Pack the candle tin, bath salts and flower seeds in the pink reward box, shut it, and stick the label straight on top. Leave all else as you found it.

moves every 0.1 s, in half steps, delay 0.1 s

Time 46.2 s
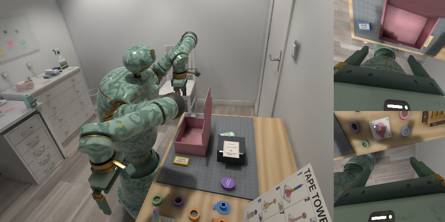C531 R449631345500600500471500404110e496589398 L509629476501600500471500404110e528568545

hold
R498498501 L498500501
R496498500499500503500
R490498498498500505500
R483496496500500509500
R477494497499502513500 L500498500
R472492495497502519500
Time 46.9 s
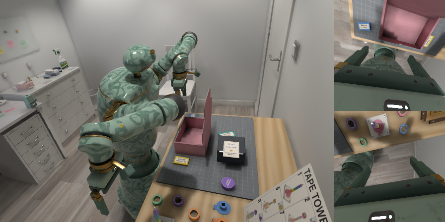C531 R446631344494600500470498404110e496591397 L508629476501600500471500404110e528568545

R465488495497502523500e509536490
R460484493498502529500e506542484
R457480492496502532500e507546486
R456474493496502537500e508552488
R453466497496502541500e504556485
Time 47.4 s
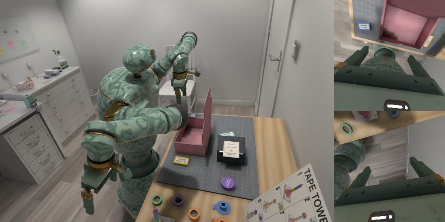C531 R436626343468595497471487405110e498601394 L509629476501600500471500404110e528568545

R455458496496502545500e505564487
R456450495495502550500e499564483
R462440497495502554500e497572484
R469430498497502558500e493576483
R481422502497502563500e488582483
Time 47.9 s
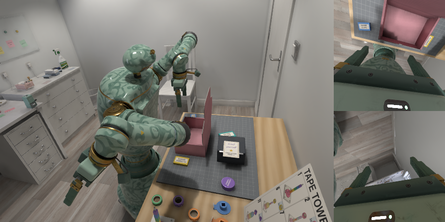C531 R425612342429571495479473406110e498618390 L509629476501600500471500404110e528569545

R494414502496500567500e483586486
R513408505496500571500e477590488
R532406508496500576500e468592488
R557406510497502580500e462596488
R582412513497502584500e454596489
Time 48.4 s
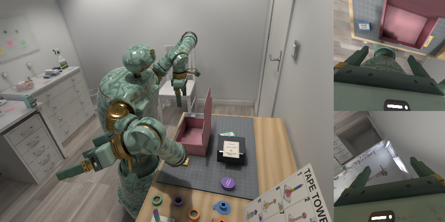C531 R431589343401514494500463407110e491641387 L509629476501600500471500404110e528568545

R607424517497500589500e445596493
R633440521496498591500e435594496
R658464523496498596500e426590495
R684490518496496602500e413584490
R712520502495492613500e395570478
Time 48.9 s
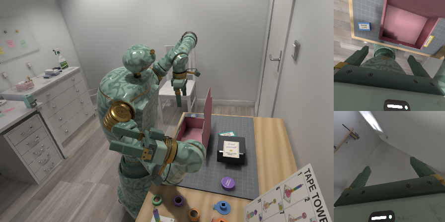C531 R468577347424436493530474408110e474664386 L509629476501600500471500404110e528568545

R745556487495490633500e375548458
R763582513481496643500e375514443
R497500499500500500500
hold
R505502496501500502500
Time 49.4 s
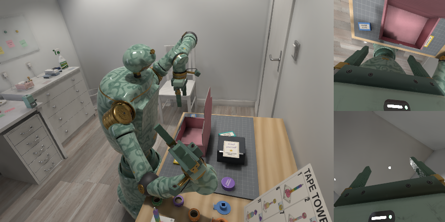C531 R491580346457410492541488410110e463669382 L509629477501600500471500404110e528568545

L497498497
hold
hold
R498494496
R498486496
R497482497
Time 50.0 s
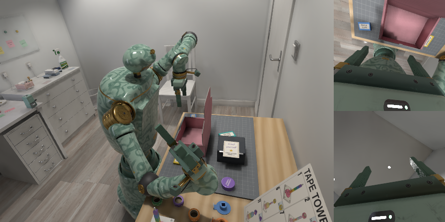C531 R491580345458410492541489410110e464668382 L508629476501600500471500404110e528568545

R497484503
hold
hold
hold
R501492502501500502500
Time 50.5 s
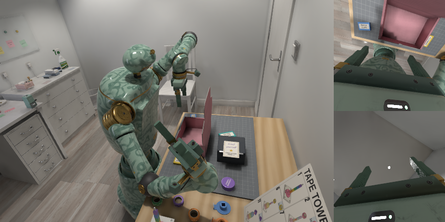C531 R491578345457410492541489410110e464668381 L508628476501600500471500404110e528568545

R515462509500502509500
R531430517498504520500
R557410525498508531500
R583408531499510542500
R607418534497510547500
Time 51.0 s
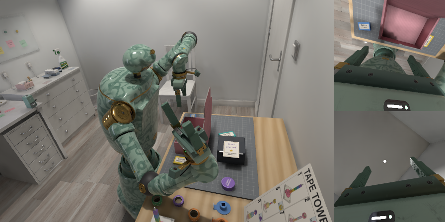C531 R503561350476403494538497408110e467661377 L508628476501600500471500404110e528568545

R618432536497510547500
R626446535496510545500
R631456535494510546500
R634466533493510544500
R632472532494510542500
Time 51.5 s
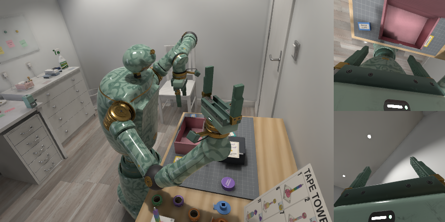C531 R532548357511401497530506405110e474652376 L508629476501600500471500404110e528568545

R627480532493508538500
R619486529493508534500
R602490523495506528500
R580494520495504524500
R546496511
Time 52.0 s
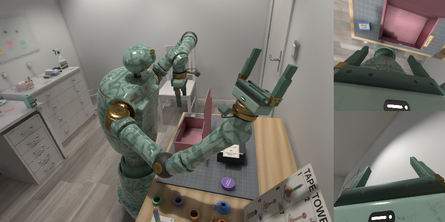C531 R562544363538407501522508403110e484638378 L508629476501600500471500404110e528568545

R517498504499502507500
hold
hold
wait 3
R497498503
hold
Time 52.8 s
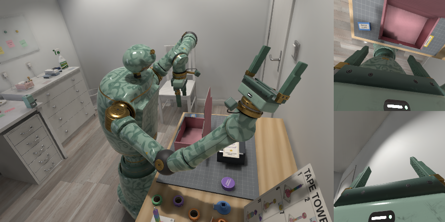C531 R566544364543409501521508402110e485635378 L508629476501600500471500404110e528568545

hold
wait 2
R503500501501498502500
R512502503501498508500
R522504506502498514500
R532506508504498520500
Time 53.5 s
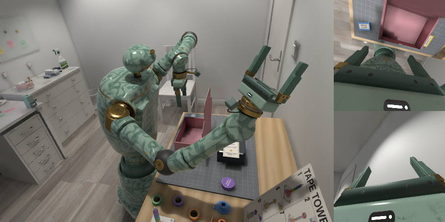C531 R567544365545411501521510403110e485635378 L508629476501600500471500404110e528568545

R540514511505496526500
R548522516504494533500
R554530520504492540500
R559540525505492546500
R561554530503492551500
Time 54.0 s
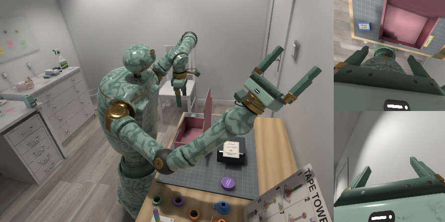C531 R578549368566424500522519404110e485633377 L508629476501600500471500404110e528568545

R562570537501492556500e490480487
R556586539501492563500e491482489
R547604547497490569500e491482489
R532616543496492571500
R515630544492492573500
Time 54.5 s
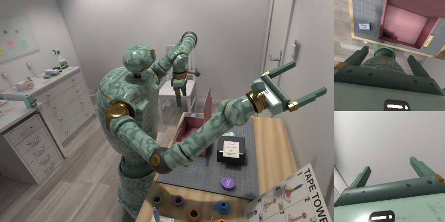C531 R594572378596473506515532406110e482627373 L508629476501600500471500404110e528568545

R499640542489490575500
R479644537483490577500
R458642529481492578500
R440638522479492577500
R426630510475490574500
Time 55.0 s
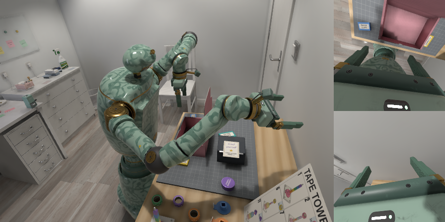C531 R592605387594532512503529404110e479624370 L508629476501600500471500404110e528568545

R415618500474490570500
R407602492474490566500
R404586485472490562500
R406570480472488556500
R413556475474488551500e494490496
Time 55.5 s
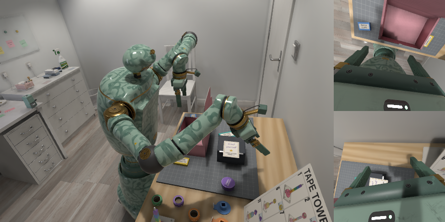C531 R570634388558582506500507400110e475619367 L508629476501600500471500404110e528568545

R420544471475488543500
R431532471477490538500
R443520475481490532500
R454514479483490525500e497494499
R466510482486492519500e500500500
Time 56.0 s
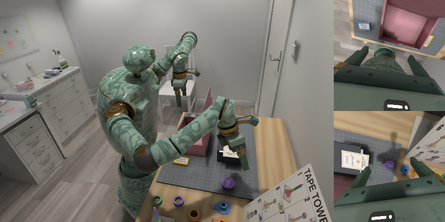C531 R549645381522597491513488402110e472616365 L508628476501600500471500404110e528568545

R477506486490496513500
R486502493497498508500
hold
hold
R500498500
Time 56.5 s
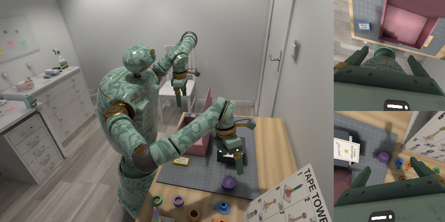C531 R544647379514598487517484403110e471615365 L508629476501600500471500404110e528568545

hold
R496504502499500503489 L505498507
R488528503500502515500 L532496528
R482552503503504527483 L559494551497496499497
R488566503506504534500 L585488566496492500500
R494566502509502535500 L597484569495490498494
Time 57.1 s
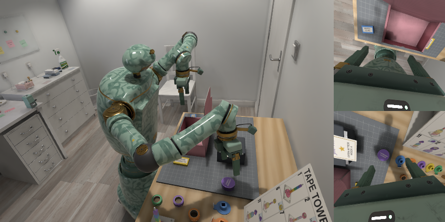C531 R542652379504599487517487402083e473616366 L515628481501600499472500404107e529570552

R498562501511500530500 L608482564492488497500
R500552500510498522500 L616482550489486496493
R500530500506498513500 L622484530489484496500
R498510501502498504500 L624490505490482498492
L618502471491480500500
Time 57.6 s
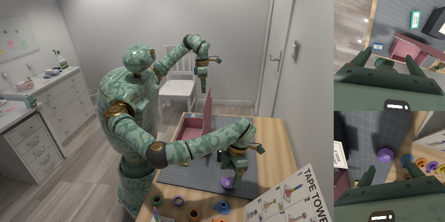C531 R542666379481598496519499402083e481620372 L543624495503600492483492402094e532578570

L605514439493480505493
L579530411500484509500
L553544396503486512497
L525558391506488515500
L507570395509490516500e510552372
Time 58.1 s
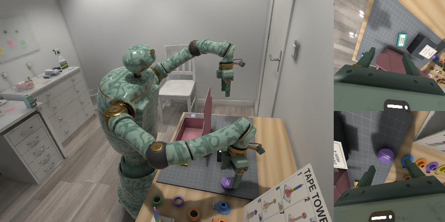C531 R542667379481598495520499402083e481620372 L567629479497599489499489401076e538584550

L489584404509492516500e509574385
L480596419508492514500e506586404
L476602440507494512500e500580430
L478600459506494508500
L485588476
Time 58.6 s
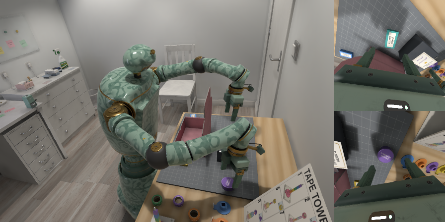C531 R542666379481598495520499402083e481620372 L565652458484599497507498400076e540602523

L493570488501498502500
L497538497
L497512499
hold
hold
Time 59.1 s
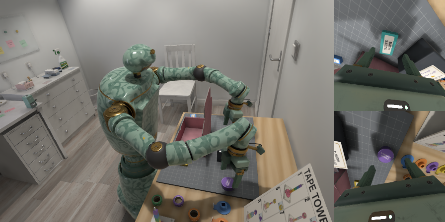C531 R542666379481598495520499402083e481620372 L563666455481598499509500400076e540611519

L498500501
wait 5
L498496501
hold
hold
hold
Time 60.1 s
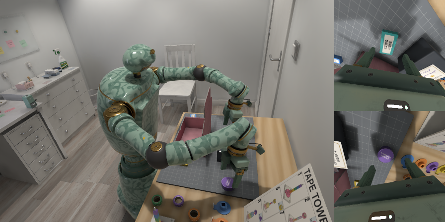C531 R542666379481598495520499402083e481620372 L563666455481598498509500400076e540611520

R500524509 L497524508500498500500
R500548515 L497548512
R501558513 L498558512500498500500
R501548506e500538504 L500548504500498500500
R498536501 L498534501
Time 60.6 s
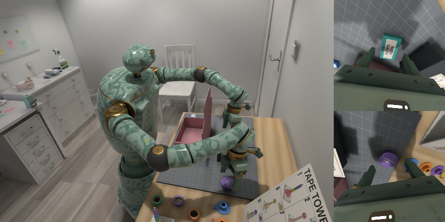C531 R542676381481598495520499402083e481626373 L563676456481598498510500401076e541616522

R498524501 L497522499
R500510500 L498510501
hold
hold
R498498501500500500467 L500498500500498500469
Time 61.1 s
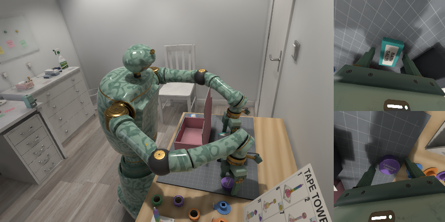C531 R542680381481598495520499402083e481629373 L563680456481598498510500401076e541618522

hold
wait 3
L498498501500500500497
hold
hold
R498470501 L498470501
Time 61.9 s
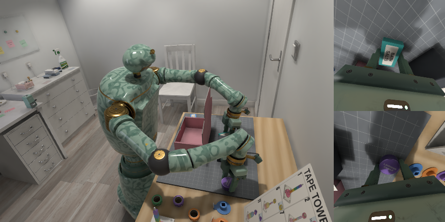C531 R542680381481598495520499402052e481629373 L563680456481598498511500401047e541618522

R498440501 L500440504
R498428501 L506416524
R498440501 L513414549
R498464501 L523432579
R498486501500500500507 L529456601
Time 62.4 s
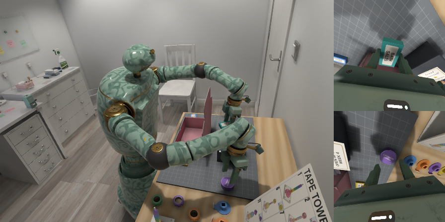C531 R542667381482598495520499402050e481621372 L565663463482598498511500401047e542610527

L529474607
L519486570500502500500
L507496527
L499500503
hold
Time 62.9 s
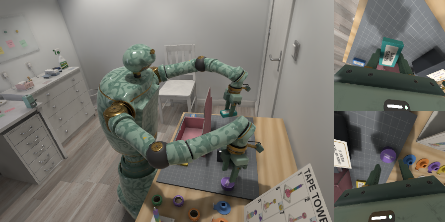C531 R542666381481598496520499402050e481620372 L570659480481598498511500401047e545606544

hold
R498498501494520496503
R497498499489542490511
R498496496485558487500
R498494496485564485507
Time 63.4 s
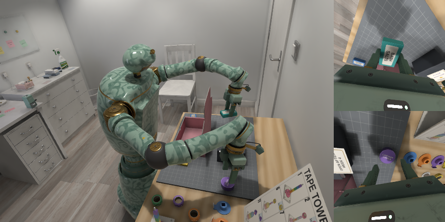C531 R542666381485599494501494400061e480619371 L570659480481598498511500401047e545606544

R498494496487568484500
R498494496488568481507
R498494496489568481500
R497494499489568481506
R497496499491570480500
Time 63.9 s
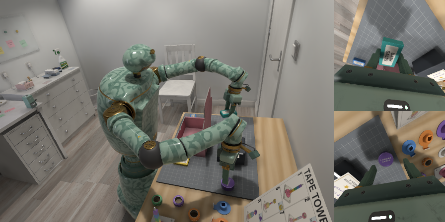C531 R542665380493599488442486420081e476615368 L570659480481598498511500401047e545606544

R499498498491568480500
R499498498493564479500
R499500498496560480500
R499502498497552482500
R499504498498540486500
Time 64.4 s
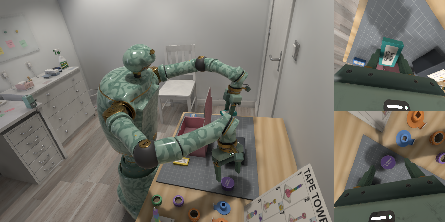C531 R542665379502598482405497470081e472612366 L570659480481598498511500401047e545606544

R499502498499524492500
R498500501
hold
hold
hold
R500526509e503522501
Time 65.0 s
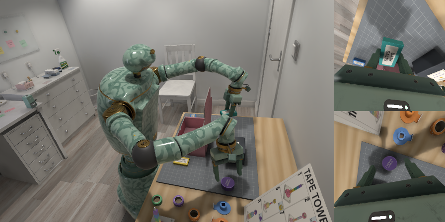C531 R542666379504598481402500480081e472612366 L570659480481598498511500401047e545606544

R500552515
R499562513
R500552504
R499536503
R498524501
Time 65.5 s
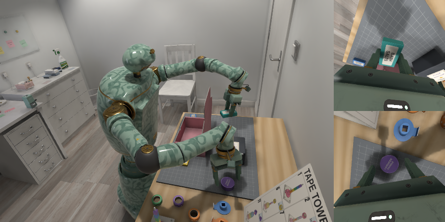C531 R542678381503598481402500481081e473619366 L570659480481598498511500401047e545606544

hold
R498504501
hold
R500498500500500500469
R500498500
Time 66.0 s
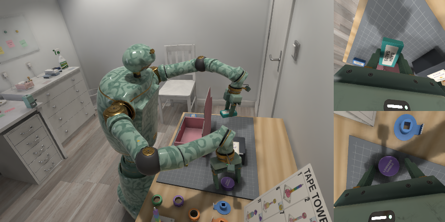C531 R542681382504598481402500480081e473620366 L570659480481598498511500401047e545606544

hold
hold
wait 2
R498474501 L508498534
R498454501 L517498560
R499460503 L513496551
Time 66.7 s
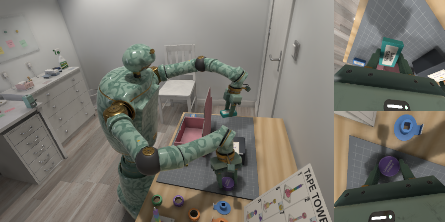C531 R542678381504598481402500480052e473618366 L571659484481598498511500401047e545606549

R498484501 L504498520
hold
hold
R499496503 L498496501
R499488503 L496488502
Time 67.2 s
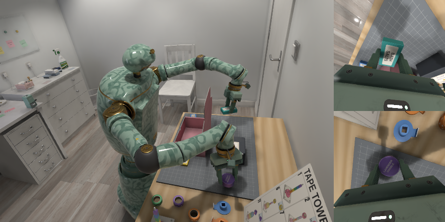C531 R542674381504598481402500480052e473617366 L573659488481598498511500401047e545606551

R498476501e495478504 L496476502499500498500e493478499
R497462499499500498500e492462508 L498464501e488462497
R496450502e491452510 L496450502e483452492
R496446502e494450511 L496446500e484452489
R500448500e494452511 L500448500e484454489
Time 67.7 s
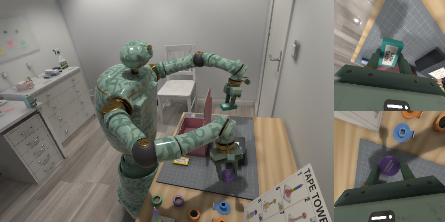C531 R542667382504598481402501480052e472610367 L572652488482598498510500401047e543599550

R498454501e494456511 L500456500e484458489
R498454501e494456511 L498454501e484458489
R498456501e494458511 L498456501e485460491
R500458500e496458511 L498458501e487462490
R500464500e496464511 L500464500e487466490
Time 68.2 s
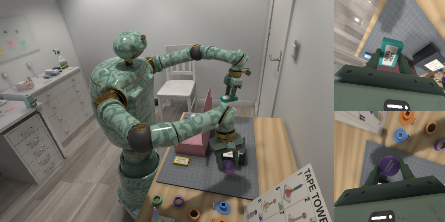C531 R542654382504598481402500480052e470596371 L572638488482598498511500401047e538586547

R500458500e496460511 L500458500e487464490
R498460501e496462511 L498458501e487466490
R498458501e496460511 L498458501e486464489
R498458501e496458511 L500458500e486462489
R498460501e498462510 L500462500e488466488
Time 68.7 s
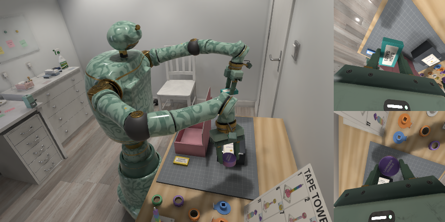C531 R542644381504598481402501480052e470588373 L572629488482598498511500401047e535578544

R498464501e498464510 L500464500e488470488
R500464500e498464512 L500464500e488470488
R500468500e499466513 L500468500e487470486
R500480500e500478509 L498480501
Re502494504 L500494500
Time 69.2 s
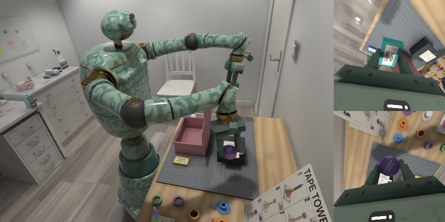C531 R542635381504598481402500480052e469578376 L572620488482598498511500401047e532570541

R500500500501500502500
R500498500
L498494501500500500500
hold
B498500500
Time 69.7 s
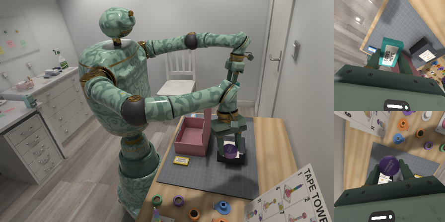C531 R542635381503598481402500480052e470577377 L573619488482598498511500401047e532569540

B489499501
B473497502
R493494503 B458495504
B448493505
B444492507
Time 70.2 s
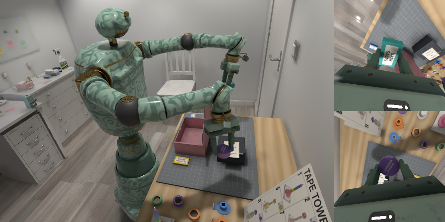C531 R534635384503598481402499480052e460577379 L564620490481598498511500401047e522569543

B447493505
B457495503
B472497502
hold
hold
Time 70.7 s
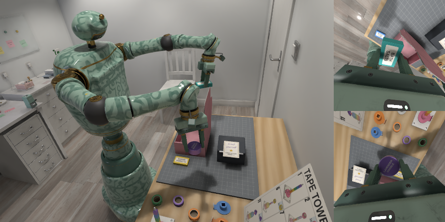C531 R511634390504598481402500478052e439577384 L539619497482598498513500401047e497569548

hold
hold
hold
hold
hold
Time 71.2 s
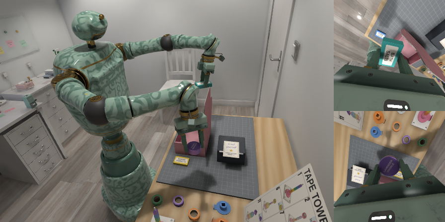C531 R511635390504598481402500478052e439577384 L539619497482598498513500401047e497569548

L497502497500498500500
L469510483500486500500
L441522465499470498500
L426536449497454497500
L426544440495442498500
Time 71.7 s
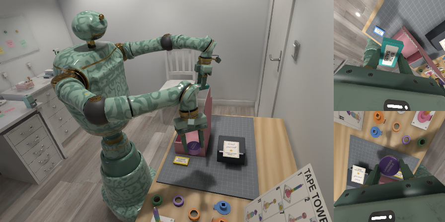C531 R511635390504598481402500478052e439577384 L533622493483598496523500403047e498569552

L435552435494436501500
L445556434494436502500
L458564433497436503500
L469568433500436504500
L483570440502438504500
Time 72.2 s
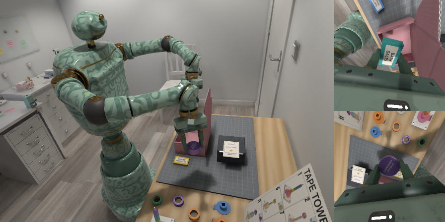C531 R511635390504598481402500478052e439577384 L517638476490598484574497433047e498574550

L491572449502444504500
L498568466502454504500
L502562480502466504500
L503538492500482500500
hold
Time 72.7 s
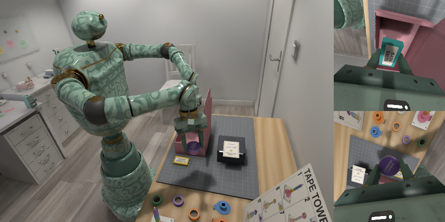C531 R511635390504598481402500478052e439577384 L516654466493598482594501466047e496581541

hold
hold
hold
L507532497
L512566497
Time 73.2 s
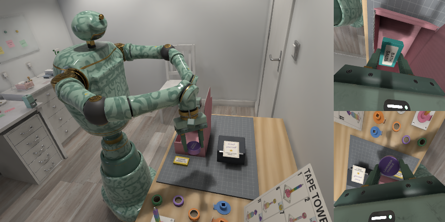C531 R511635390504598481402500478052e439577384 L516656466494598482595500468047e496582541

L507586497
L504582498
L500566500
L500548500
L500530500
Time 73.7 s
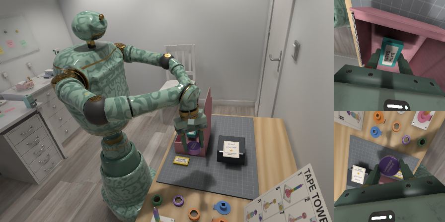C531 R511635390504598481402500478052e439577384 L518675465494598482595500468047e492596536

L498520501500498500509
L498510501
hold
hold
hold
hold
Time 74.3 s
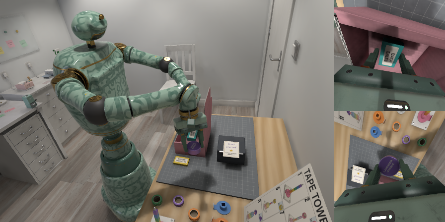C531 R511635390504598481402500478052e439577384 L518679465494598482595500469056e492598535

L501472502
L501442502
L500410500e518438521
L496396502499506498500e518430523
L494398507496530495500e515438535
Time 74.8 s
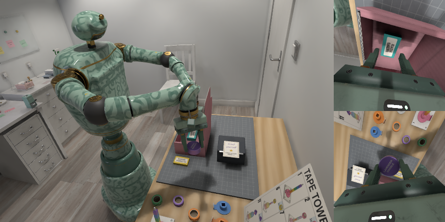C531 R511635390504598481402500478052e439577384 L518663465495598482595499468056e495587539

L489410516490554491494
L490420522486566489500
R499494507 L491426526485568487490
R500478535 L494434527487568484500
R498460566497500499500 L499438527487566484497
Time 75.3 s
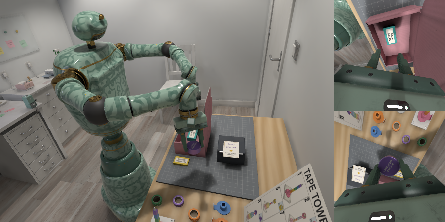C531 R511634391504598481402500478052e439577384 L516645470493597475568486428046e498580550

R492452597492498497500 L504444529487566484500
R483460612490498498500 L508450529486566482496
R477494617493500499500 L512456528485566480500
R476532615 L518460527487566480497
R484564609503502501500 L524466525487566480500
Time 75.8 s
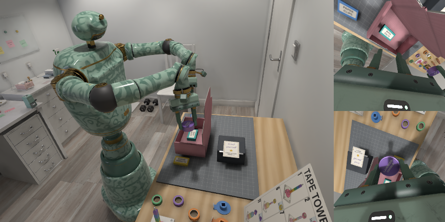C531 R508629420506597476402500478052e446570392 L519630477491594467506468406036e498579563

R497580604507502501500 L527470523488566477497
R507584593509502500500 L533474525488564477500
R512582578507502501500 L535476524488564477496
R513576555506502499500 L538482523489564474500
R511566536 L540488522491564474497
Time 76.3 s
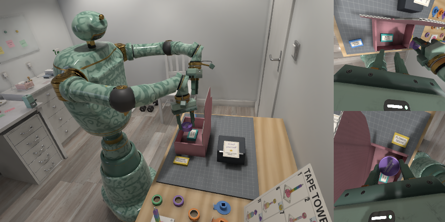C531 R509650442504598480402500480052e455582404 L528624484490592462447463424029e498582566

R505538517502500499500 L544490520491564474500
L546494519491566474500
R500500500 L548498521491566474500
L547502519491564474500
R499498498 L547506519490564472500
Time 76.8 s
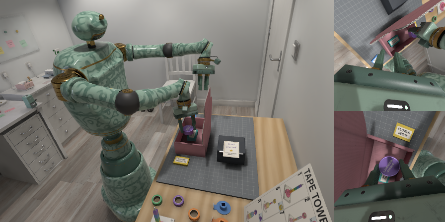C531 R510655444504598481402500480052e456585407 L539623488488591461410473465026e498585563

L547510517490564472500
L542514512491560474500
L534518507491556475500
L523522503492548477500
L513520499494538481500
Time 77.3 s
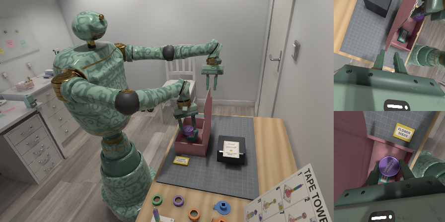C531 R510655444504598481402500480052e456585406 L549626492486591460402493519026e498586555

L506512498495520489500
hold
hold
L500498500502500499500
hold
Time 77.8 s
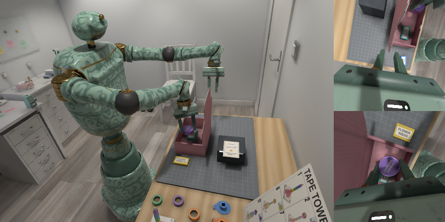C531 R510655444504598481402500480052e456585406 L550629491486590460405500531026e497588552

hold
R504534500 L497498499
R509570500
R506588499
R502584499
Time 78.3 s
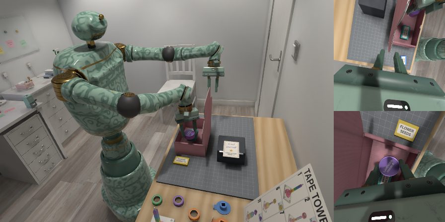C531 R511664444504598481402500480052e456589408 L550629491487591460405500532026e497588552

R498568501
R498550501 L498498501
R498532501
R498522501502502499509
R500510500
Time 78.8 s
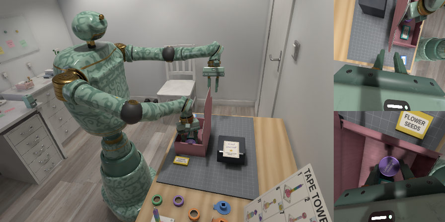C531 R511678444504598481402500480052e456599412 L551629491487591460405500532026e497588552

R500502500500500500500
hold
hold
hold
R498474501
R498444501
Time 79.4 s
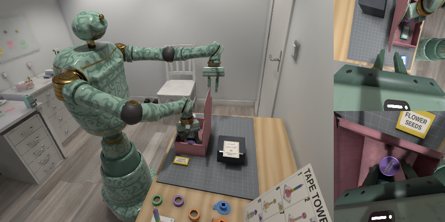C531 R511679444504598481402500481061e456600413 L551629491487591460405500532026e497588552

R499412498
R497402497500496500503
R493426494502474504500
R489460490501448508509
R486480482500434509500
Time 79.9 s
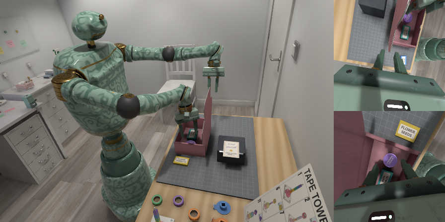C531 R511661443505598482404500474061e456589407 L550629491487591460405500532026e497588552

R483482481501432508515
R480482478501432506500
R479482476501432506504
R481484476499432507500
R481486476501432506505
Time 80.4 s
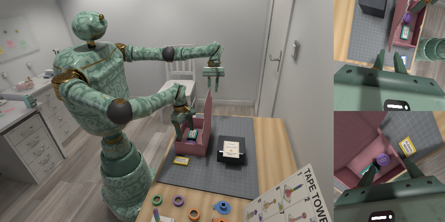C531 R507656438509599487436496423080e450589397 L550629491487591460405500532026e497588552

R481488476500432504500
R481490476500432504505
R483492475502432504500
R483496475502432506504
R484502474502430506500
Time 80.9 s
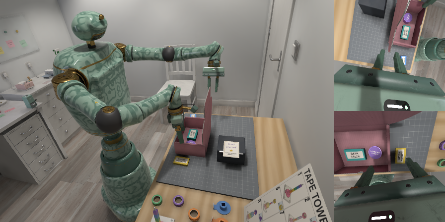C531 R502653432511599494492495400090e442591388 L550629491487591460405500532026e497588552

R487504475503430503504
R488510477505432502500
R490514476506432499500
R491524475506432499500
R494530476506432498500
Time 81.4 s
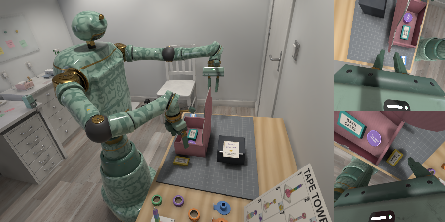C531 R498655425509599507557500418098e432596382 L551629491487591460405500532026e497588552

R498536479507434497500
R499540483507440495500
R499542487507450495500
R499538494504460494500
R501524497502476495500
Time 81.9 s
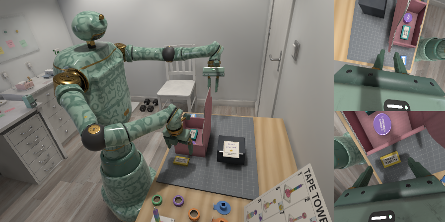C531 R498664420507598517589502454098e429602381 L551629491487591460405500532026e497588552

hold
hold
hold
hold
R501526502500498500500
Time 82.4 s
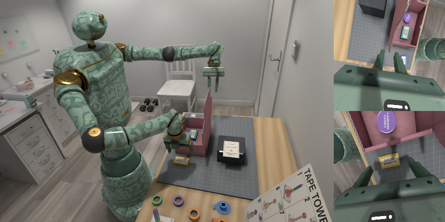C531 R498667420507598518593500464098e428604382 L551629491487591460405500532026e497588552

R502552504
R499560503500498500500
R498550501500498500500
R498536501
R498524501
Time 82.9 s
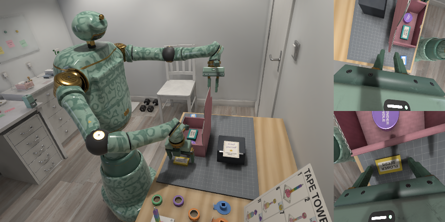C531 R498680420506598519594500465098e429610385 L551629491487591460405500532026e497588552

hold
R500502500
hold
R500500500500498500469
hold
R500500500499500498500
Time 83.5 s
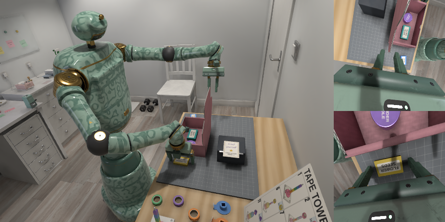C531 R498681420506598519594501466087e429611386 L550629491487591460405500532026e497588552

hold
hold
hold
R500464500
R498424501500502500500
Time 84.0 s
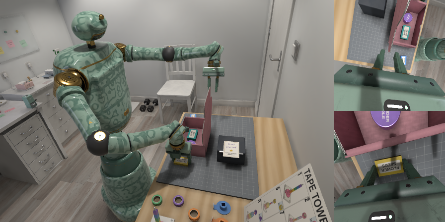C531 R498681420507598518594500466069e429611386 L550629491487591460405500532026e497588552

R497386497503512497500
R492374497505526496500
R494394511507546495500
R500430530507562497500
R507462547507572501500
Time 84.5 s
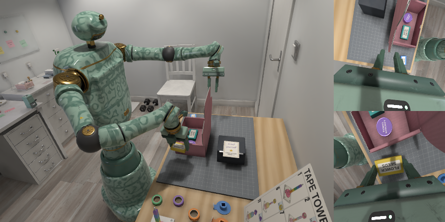C531 R497657421513597519586498450069e426600378 L550629491487591460405500532026e497588552

R513480560504574505500
R518490573502574506500
R527494587501574506500
R535500600499574507500
R544506612499574507500
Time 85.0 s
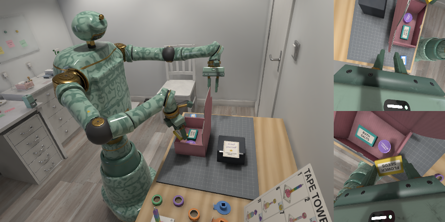C531 R502651437519598510538502407069e436596385 L550629491487591460405500532026e497588552

R548512615497570503500
R546516606496566502500
R537516580498556496500
R526514550500544496500
R511510521500526496500
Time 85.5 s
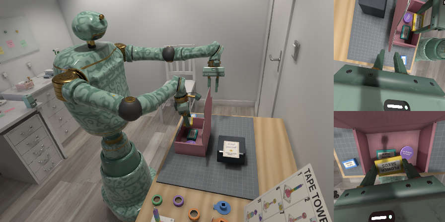C531 R514655465517598495475500403069e458594414 L551629491487591460405500532026e497588552

hold
R498500501
hold
hold
R507538497
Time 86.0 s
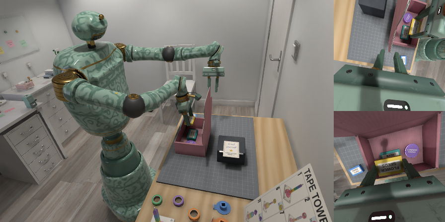C531 R515656466518598494468500405069e458594415 L551629491487591460405500532026e497588552

R514574496500502500500
R509584496
R504570498
R500550500
R498532501500500500509
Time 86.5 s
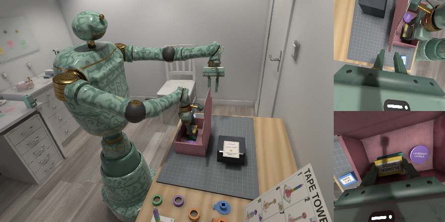C531 R517673466518598494467500406069e457603419 L551629491487591460405500532026e497588552

R500514500
hold
hold
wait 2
R497470499 L486498539
R497440499 L472498582e495520609
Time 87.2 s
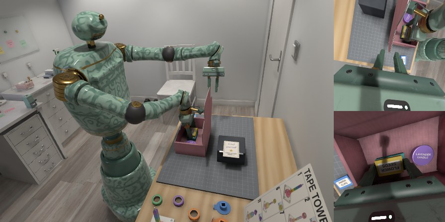C531 R517675466518598494467500406078e457604420 L550629491487591460405500532026e497589555

R498412494 L462498613e486520635
R494402485 L459498616
R488420462 L464500598
R486448447 L471500578
R490476461 L482500545
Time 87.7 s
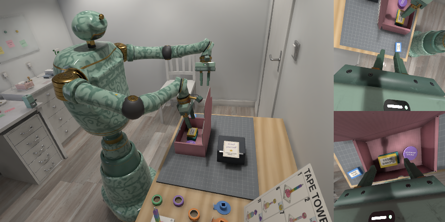C531 R516655460518598494467500406078e456593410 L542629517487591460405501531026e492593584

L493500518
hold
hold
B500499500
R497498499 B500491498
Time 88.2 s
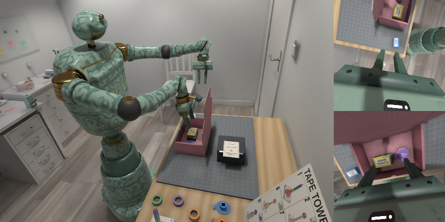C531 R515653457518598494467500406078e456593408 L541629521487591460405500532026e492593586

B501477495
B502461491
B503451489
B503447488
L498498501 B503451489
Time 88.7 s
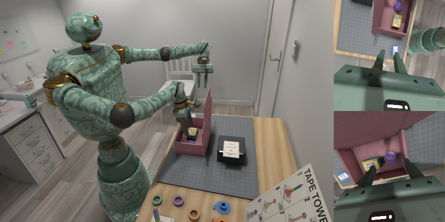C531 R511653441518598493465500406078e450593393 L538629504486591460406500534026e490593570

B502462491
B501477495
hold
hold
hold
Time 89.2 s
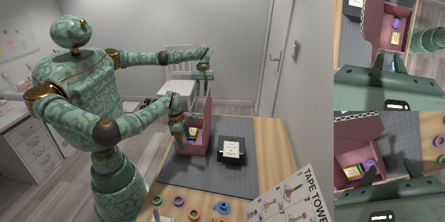C531 R505653421518598493463500407078e444593375 L534629483485591461407500536026e488593551

hold
hold
hold
hold
R509488490504480500496 L522480510504500494500
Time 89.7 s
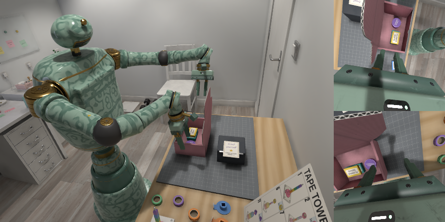C531 R505653422517598493463500407078e444593376 L534629484485591461407500536026e488593552

R516478476511460500484 L544464516511500486500
R520472465516446497500 L555470511523500483500
R520470465517440495473 L554494505533496486500
R520468465518438490500 L546512502534494492500
R519468468518436486463 L536522502527494497500
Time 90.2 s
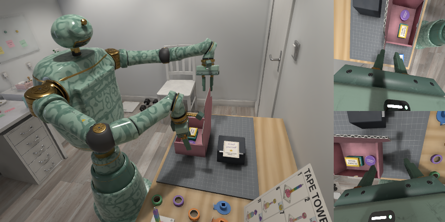C531 R509648416519598509497510401078e439594369 L544624487494596474407503535026e491586544

R516470471517436484500 L519518503517496499500
R517468473515438480490
R515470474516438478500
R515470474517440473494
R516474478516440471500
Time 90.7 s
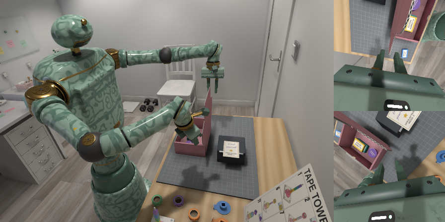C531 R514640408522591536552520417031e434597364 L549627487495599487406500533026e493584535

R516478482515442469500
R516486491514446468500 L500500500
R516494497514454466500
R515506509513462470500
R512514517509470476500
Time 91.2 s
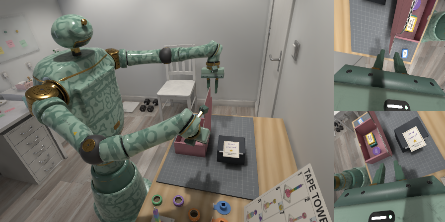C531 R518635404523578559588509454025e434602366 L549627487495599487406500533026e493584535

R506510515504482485500
R501504506
hold
hold
hold
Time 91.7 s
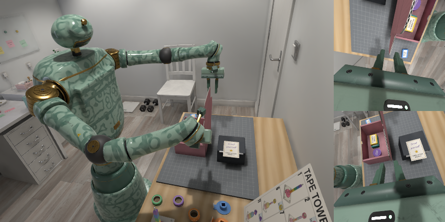C531 R520638406523572565595500467025e435604369 L549627487495599487406500533026e493584535

hold
R510514518 L494524501500498500500
R519530533500498500500 L489548500
R519540544 L491562500500498500500
R515538539500498500500 L494556496
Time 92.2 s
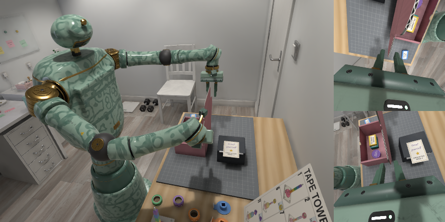C531 R523643411522572566595500468025e439606374 L548635487496599487405500532026e492589537

R508530529 L495542493
R504522520 L495528493
L499514498
R500502504
hold
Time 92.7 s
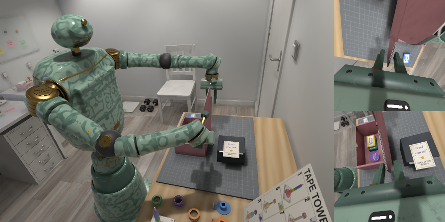C531 R524648416522572566595500469025e440607378 L548642486496599487405500532026e492593536

R498498501500500500475 L497498499500500500474
hold
hold
R500500500
hold
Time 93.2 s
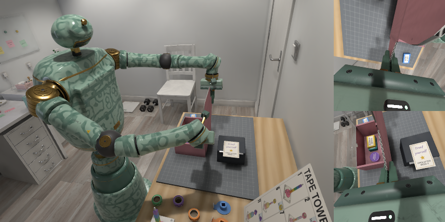C531 R524648416522572566595500469002e440607378 L548642486496599486405500532002e492593536

hold
R493500503499520498500 L492500501501480502500
R487500506499540498500 L485500505501460502500
R478500510499554498500 L476500504501448502500
R478500514499558498500 L475500502501442502500
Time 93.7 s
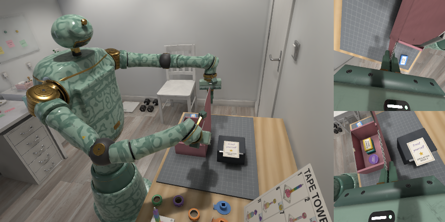C531 R523648417533572560588500452002e435611373 L546642486499599486401501514002e491593539

R479500516502560499500 L474498500502438504500
R482500519500562500500 L474498496502436504500
R484500522499562498500 L475500493502436504500
R486500523499560498500 L474500491502436504500
R491500524499560498500 L476498489502438504500
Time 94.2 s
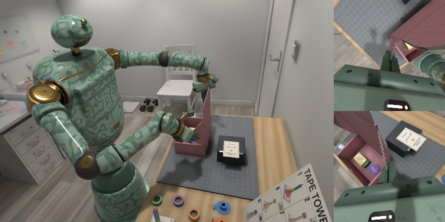C531 R518648421562572530543500410002e424618366 L539642485508599487411501454002e489592548

R493500525501560497500 L479498487502438504500
R494500527499560494500 L478500485498438501500
R495500528498560490500 L478502484497438499500
R495502528498558486500 L476504484495440493500
R494506527497556477500 L473508483490444487500
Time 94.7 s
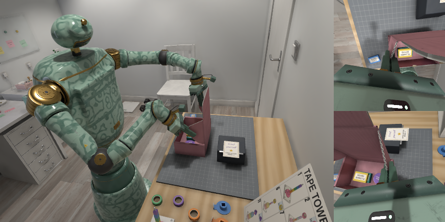C531 R516648428572569492489499401002e428628383 L534643482518598492449502414002e489590550

R491512526497550468500 L470514487486450478500
R486516523494540461500 L467520490482460473500
R483520516490518456500e477526517 L470526500482480464500
R481524511484500453500e475512478 L470530506484500459500
R482522503481488460500 L475530509490512463500
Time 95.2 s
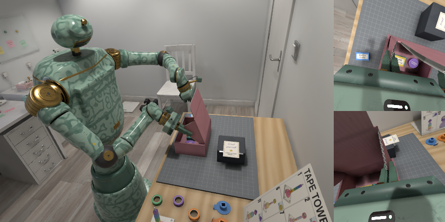C531 R513653432583545467462503408002e424637395 L528647481546588487475499403002e486594556

R487518501481484471500 L480524509496516471514
R494510501487488484500 L489514505500512485500
L496506502500506496500
hold
L496496502
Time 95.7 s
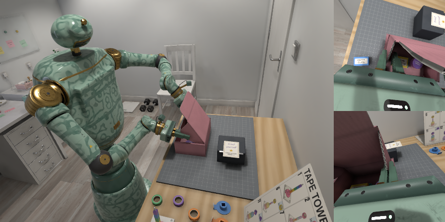C531 R511656432592526471470499405002e421637388 L525651482560577480467501406016e481600564

L479474507
L460448513501502502500
L440418513508514503500e501452522
L427396508517526504512e507434517
L433388492527544506500
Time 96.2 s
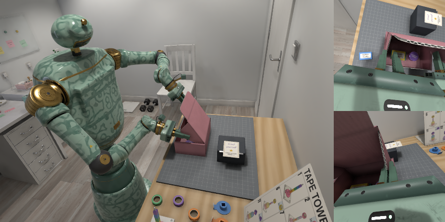C531 R511656432592526471470499405002e421637388 L513636484557580479459505409028e481591568

L449392474532558508510
L474404461534566509500
L495418454534568509509
L515434450530568509500
L531448445527568508511
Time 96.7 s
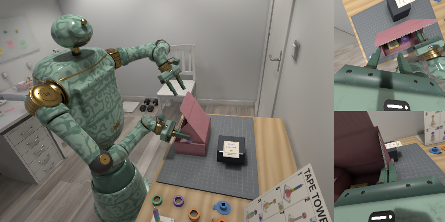C531 R511656432592527471470499405002e421637388 L507615476540589477420521444047e486578562

L546468441525570507500
L558488438523570508500
L564518437518568507500
L562542438513564505500
L543554453510556502500
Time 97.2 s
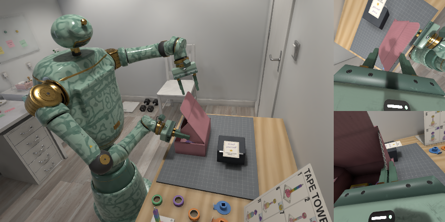C531 R511656432592527471470499405002e421637388 L522613459516596478402519511058e493578538

L520552472505544502500
L492542492503526501500
L472534506
L464536511
L466546512499498498503
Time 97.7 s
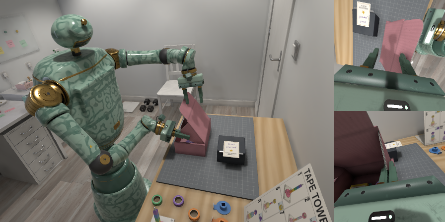C531 R511656432592526471470499405002e421637388 L521623456510597478407517532058e493585534

L472556510500498500503e491542519
L477562508500500500488
L488562503
R500498500501502502500 L502560499500500500489
L514550496
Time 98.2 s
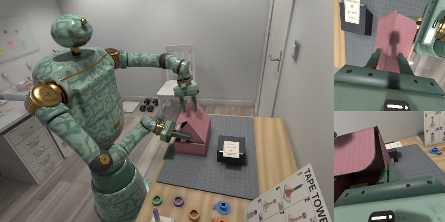C531 R511656432592525471470499405002e421637388 L516636458510597478407517532037e491593538

L520536496
L514526498
hold
hold
hold
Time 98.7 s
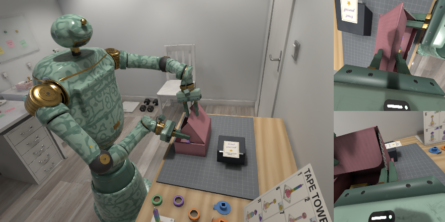C531 R511656432592526470470499405002e421637388 L519641457511597478407517532037e490597537

R498498501499500498514
hold
hold
R500500500
R485496505
R454488514
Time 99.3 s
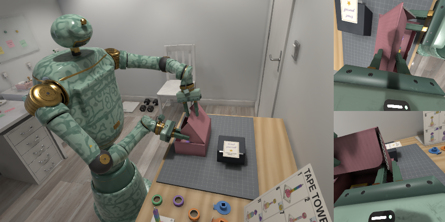C531 R511656432592526470470499405016e420637388 L519641457511597478407518532037e490597537

R424480516e460526493
R404474511e451528488
R408468490e448520475 L496510502
R428460464e452508460 L487518506501498497500
R452456449e464496452 L477528508500498496503
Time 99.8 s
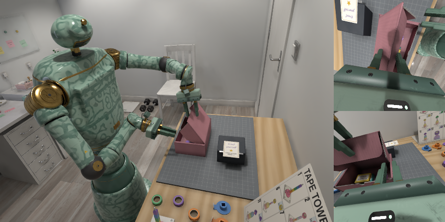C531 R492650434592526471470499405016e411642386 L519641457511597477407518532038e490598537

R468458451e473490457 L474534509498500494500
R480468465e483492470 L475540509498500494503
R490484482e492496486 L478544510498500494500
L480546509499500492500
L483542507499498492500
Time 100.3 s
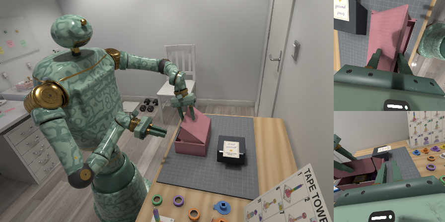C531 R484641425592526471470499405016e404641376 L512650459517595475408524531046e487604543

L485536506497498493500
L487532506498500494500
L487526506499500498515
L485516506
L483508507502498504516
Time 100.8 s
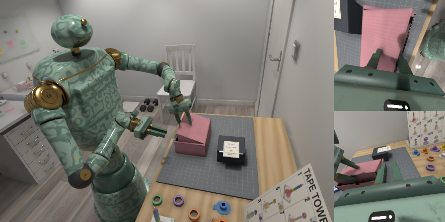C531 R484642425592526470470499405016e404641377 L509657460523594474410531531054e485609546

L482506508502500506500
L483510507503500507500
L483522505504500509500
L486530504504500509500
L490530502502500510500
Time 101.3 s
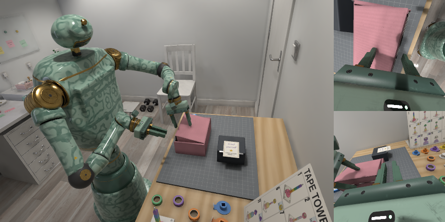C531 R484642425592525470470499405016e404641377 L506660461519595475409526531071e484609546

L493528503
L494522502502498506500
L496516502
hold
hold
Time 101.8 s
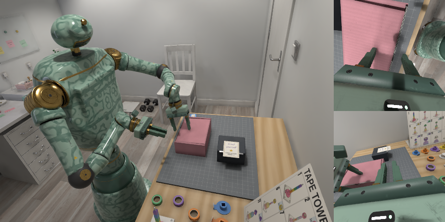C531 R484641425592525470470499405016e404641377 L504665462515596477407522531071e484611546

hold
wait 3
R502500499
hold
hold
hold
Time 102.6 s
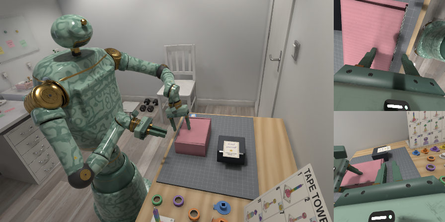C531 R484642425592525470470499405016e404641376 L504665462516596477407522531071e483612546

R528508488483490505500 L498476501
R554518474465480509503 L499446503501496506488
R566522465450474511500e545428437 L508420503500476511500
R560524463442470512500 L512420508503454516472
R555522465439468511500 L519434514502438519500
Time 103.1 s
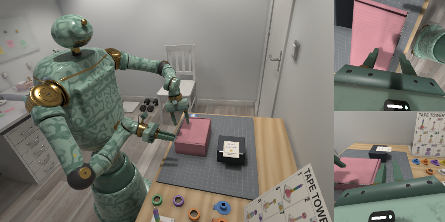C531 R495645419594524477484472405019e410633369 L505654462513597479404517520045e486606546

R551522467439468509500 L525456517502432519485
R547518469438468507500e530432463 L528470519503432518500
R546518469437468506503e529432472 L528476519505432517485
R544518470438470503500e528438479 L528480519505432517500
R545518472439470500500e528446488 L528480520506432515488
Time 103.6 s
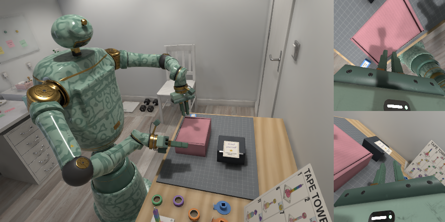C531 R508651410597522492512425435022e418615358 L512644467508599488408502461012e490595544

R546518476438470498500e528452494 L531482521507432512500
R549516477437470497500e529456502 L533482521507432510500
R551518478437472495500e533462512 L531480521507434510500
R557518480438472492500e537470521 L531480521508440508500
R563518486441474491500e542478532 L530478520507448506500
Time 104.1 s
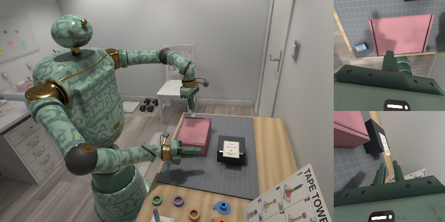C531 R521656404598519506520403489022e426603357 L520639472502600496446498416000e492587541

R570520489446476491500 L527478517506460504500
R572516499455480491500 L515484509503478503500
R566512506466486493500 L503492503501492502500
R540506507483492496500 L498498501
R512502503496498500500
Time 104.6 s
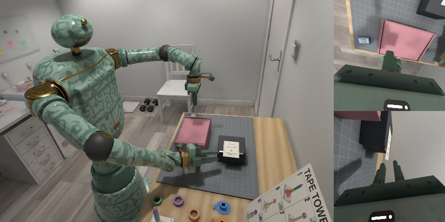C531 R538660402597517517511406532022e436601368 L524635475499600500469500405000e493582539

hold
hold
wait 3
R498500501
hold
R498500501
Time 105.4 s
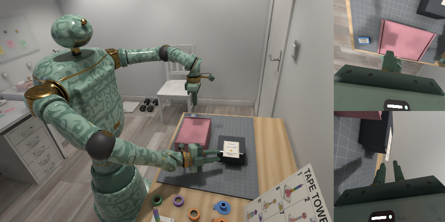C531 R539660402597517517511406533022e437601370 L524636475500600500468500405000e493582539

hold
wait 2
R514504498
R532508497
R540508502
R537506506
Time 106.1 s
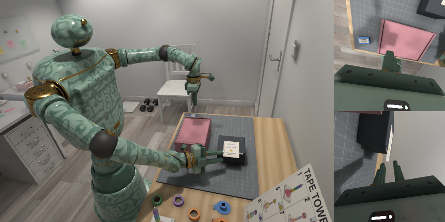C531 R544661402597517517511406533022e440604374 L524636475500600500468500405000e493582539

R531504506
R522504506
R512502503
hold
hold
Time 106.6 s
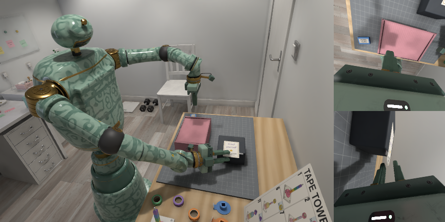C531 R549662403597517517511406532022e442606381 L524636475500600500468500405000e493582539

R497498499500502500478
hold
hold
hold
L502500499
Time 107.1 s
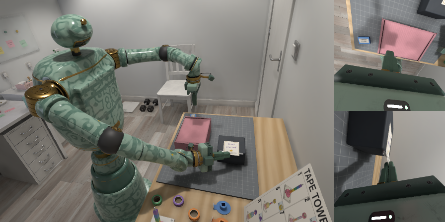C531 R549661403597516517510406532000e442606380 L524635475500600500468500405000e493582540

hold
hold
hold
R497478499 L491518474
R493446503496500502500 L484536448
R462424523491498495500e491434443 L478542440
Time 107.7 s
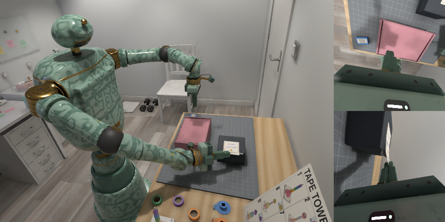C531 R549658403597517517511406532000e442605379 L524638472499600500468500405000e493582538

R427426549487494490500e483438442 L480534450
R411438576485492487500e484456457 L487520471
R413452596486494489500e491478480
R420470613e504498505
R430484620501500502500e516512526
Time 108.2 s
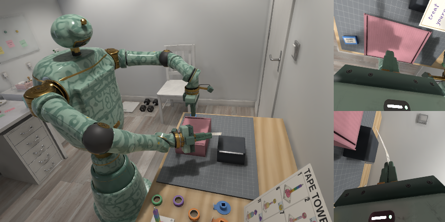C531 R531643420597512519503409542000e439592368 L520644463499600500468500405000e493586529

R435504617508504509500e520528541
R440520607510506513500e516542547
R444528587509504511500e510548544 L498500501
R452526566507502506500e505544537
R472516536
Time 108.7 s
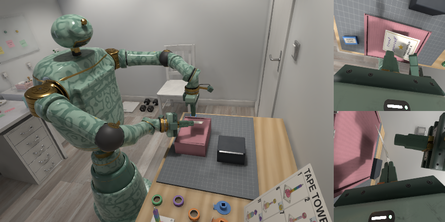C531 R516646447597519517511408536000e442600377 L520644463500600500468500405000e493586530

hold
R498500501500500500500
hold
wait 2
R498508496494502502500 L499510498
R499518492488504503500 L498522494
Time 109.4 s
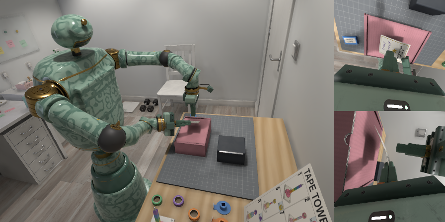C531 R514648450597519516512407536000e443603380 L520644463500600500468500405000e493587530

R499524492483502505500 L497530493
R498526494479500507500 L497532493
R497526493479500507500 L498534494
R495526489481502506500 L497534493
R495524489 L499534492
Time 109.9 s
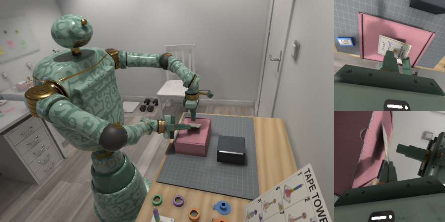C531 R514654448596526512517414549000e443603381 L520652461499600500468500405000e492591528

R497518493496500502500 L499534492
R498510496 L498532494
L497528497
L499522498
L499520498
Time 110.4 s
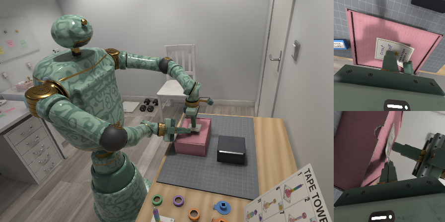C531 R513658447595528510519417553000e443604382 L520661460499600500468500405000e491597525

L500516500
L498516501
hold
hold
hold
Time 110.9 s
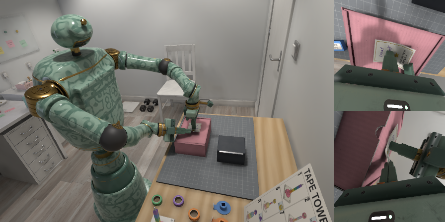C531 R513658447595529510519418553000e443604382 L520663460500600499468499405000e491597525

R498494501502500499512
hold
L499514503
hold
R498500490e500492496
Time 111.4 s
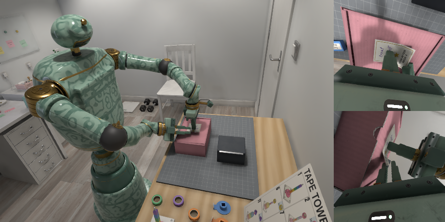C531 R513657447595528510519417553012e443604382 L520663459500600499468499405000e491597525

R496500480
R491496469 L499506498
R486494463 L497496493
R477482458500500500517 L496490491500500500536
R461466456e478474449 L498488494500500500500
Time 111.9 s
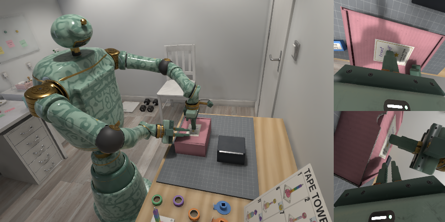C531 R510656440595528510519417552012e440601374 L519663459500600500468500405000e491597524

R454458459499500498519e477470447 L497498499
R459462466 L498512501
R473474477500500500500 L498518501
R487488490 L500510500
L500504500
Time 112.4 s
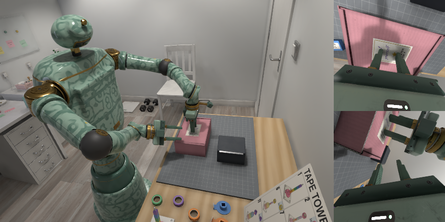C531 R501648432595528510519417553040e436596365 L519663458500600500468500405036e491597524

L500494500
L500488500500500500536
hold
hold
hold
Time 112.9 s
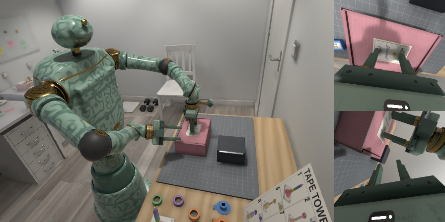C531 R501648432595528510519417553040e435596365 L519661458500600500468500405071e491596524

L498506501
L498516501
L498516501
L500510500
hold
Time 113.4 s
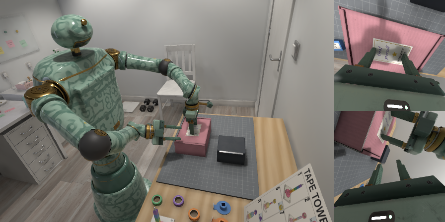C531 R501648432595528510519417553040e435596365 L519663458501600500468501405072e491597524

hold
hold
hold
R502500499
R504500498
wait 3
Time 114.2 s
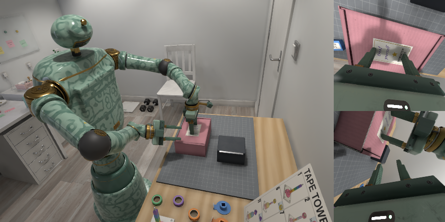C531 R501648432595528510519417553040e435596365 L519663458501600501468501405072e491597523

R500482500500500500517 L498482501
R500464500500500500540 L498452501499500503518
R500456500500500500540 L492426506
R498458501500500500536e501470493 L480422513498500501528
R498460501 L473434518
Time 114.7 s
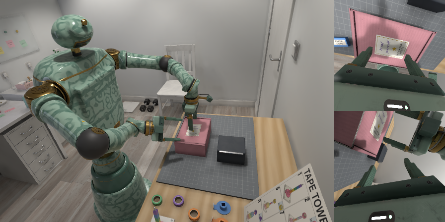C531 R501641431595528510519417553094e435593363 L518653459500600500468500405104e492593525

R500462500500500500504 L472448521
R500456500 L470454522
R500448500 L471456519
R498462501 L481472512
L492488506
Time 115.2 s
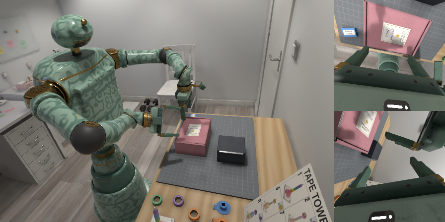C531 R501630431595528511519417553110e435586361 L511640464500600499468499405108e493584534

hold
L500500500
hold
hold
hold
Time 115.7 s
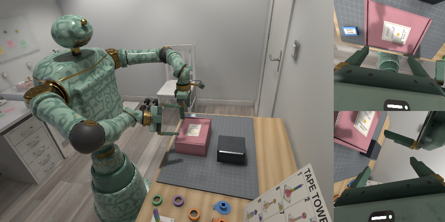C531 R501629432595528510519417553110e435585361 L511639464500600500468500405108e493583534

R496498502
hold
hold
hold
R500500500
hold
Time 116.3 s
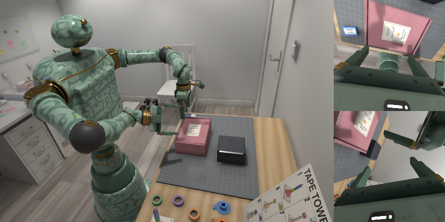C531 R501629432595528511519417553110e435585361 L511639464500600500468500405108e493583534

hold
hold
hold
hold
hold
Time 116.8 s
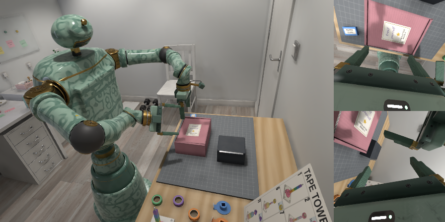C531 R501629432595528511519417553110e435585361 L511639464500600500468500405108e493583534

done
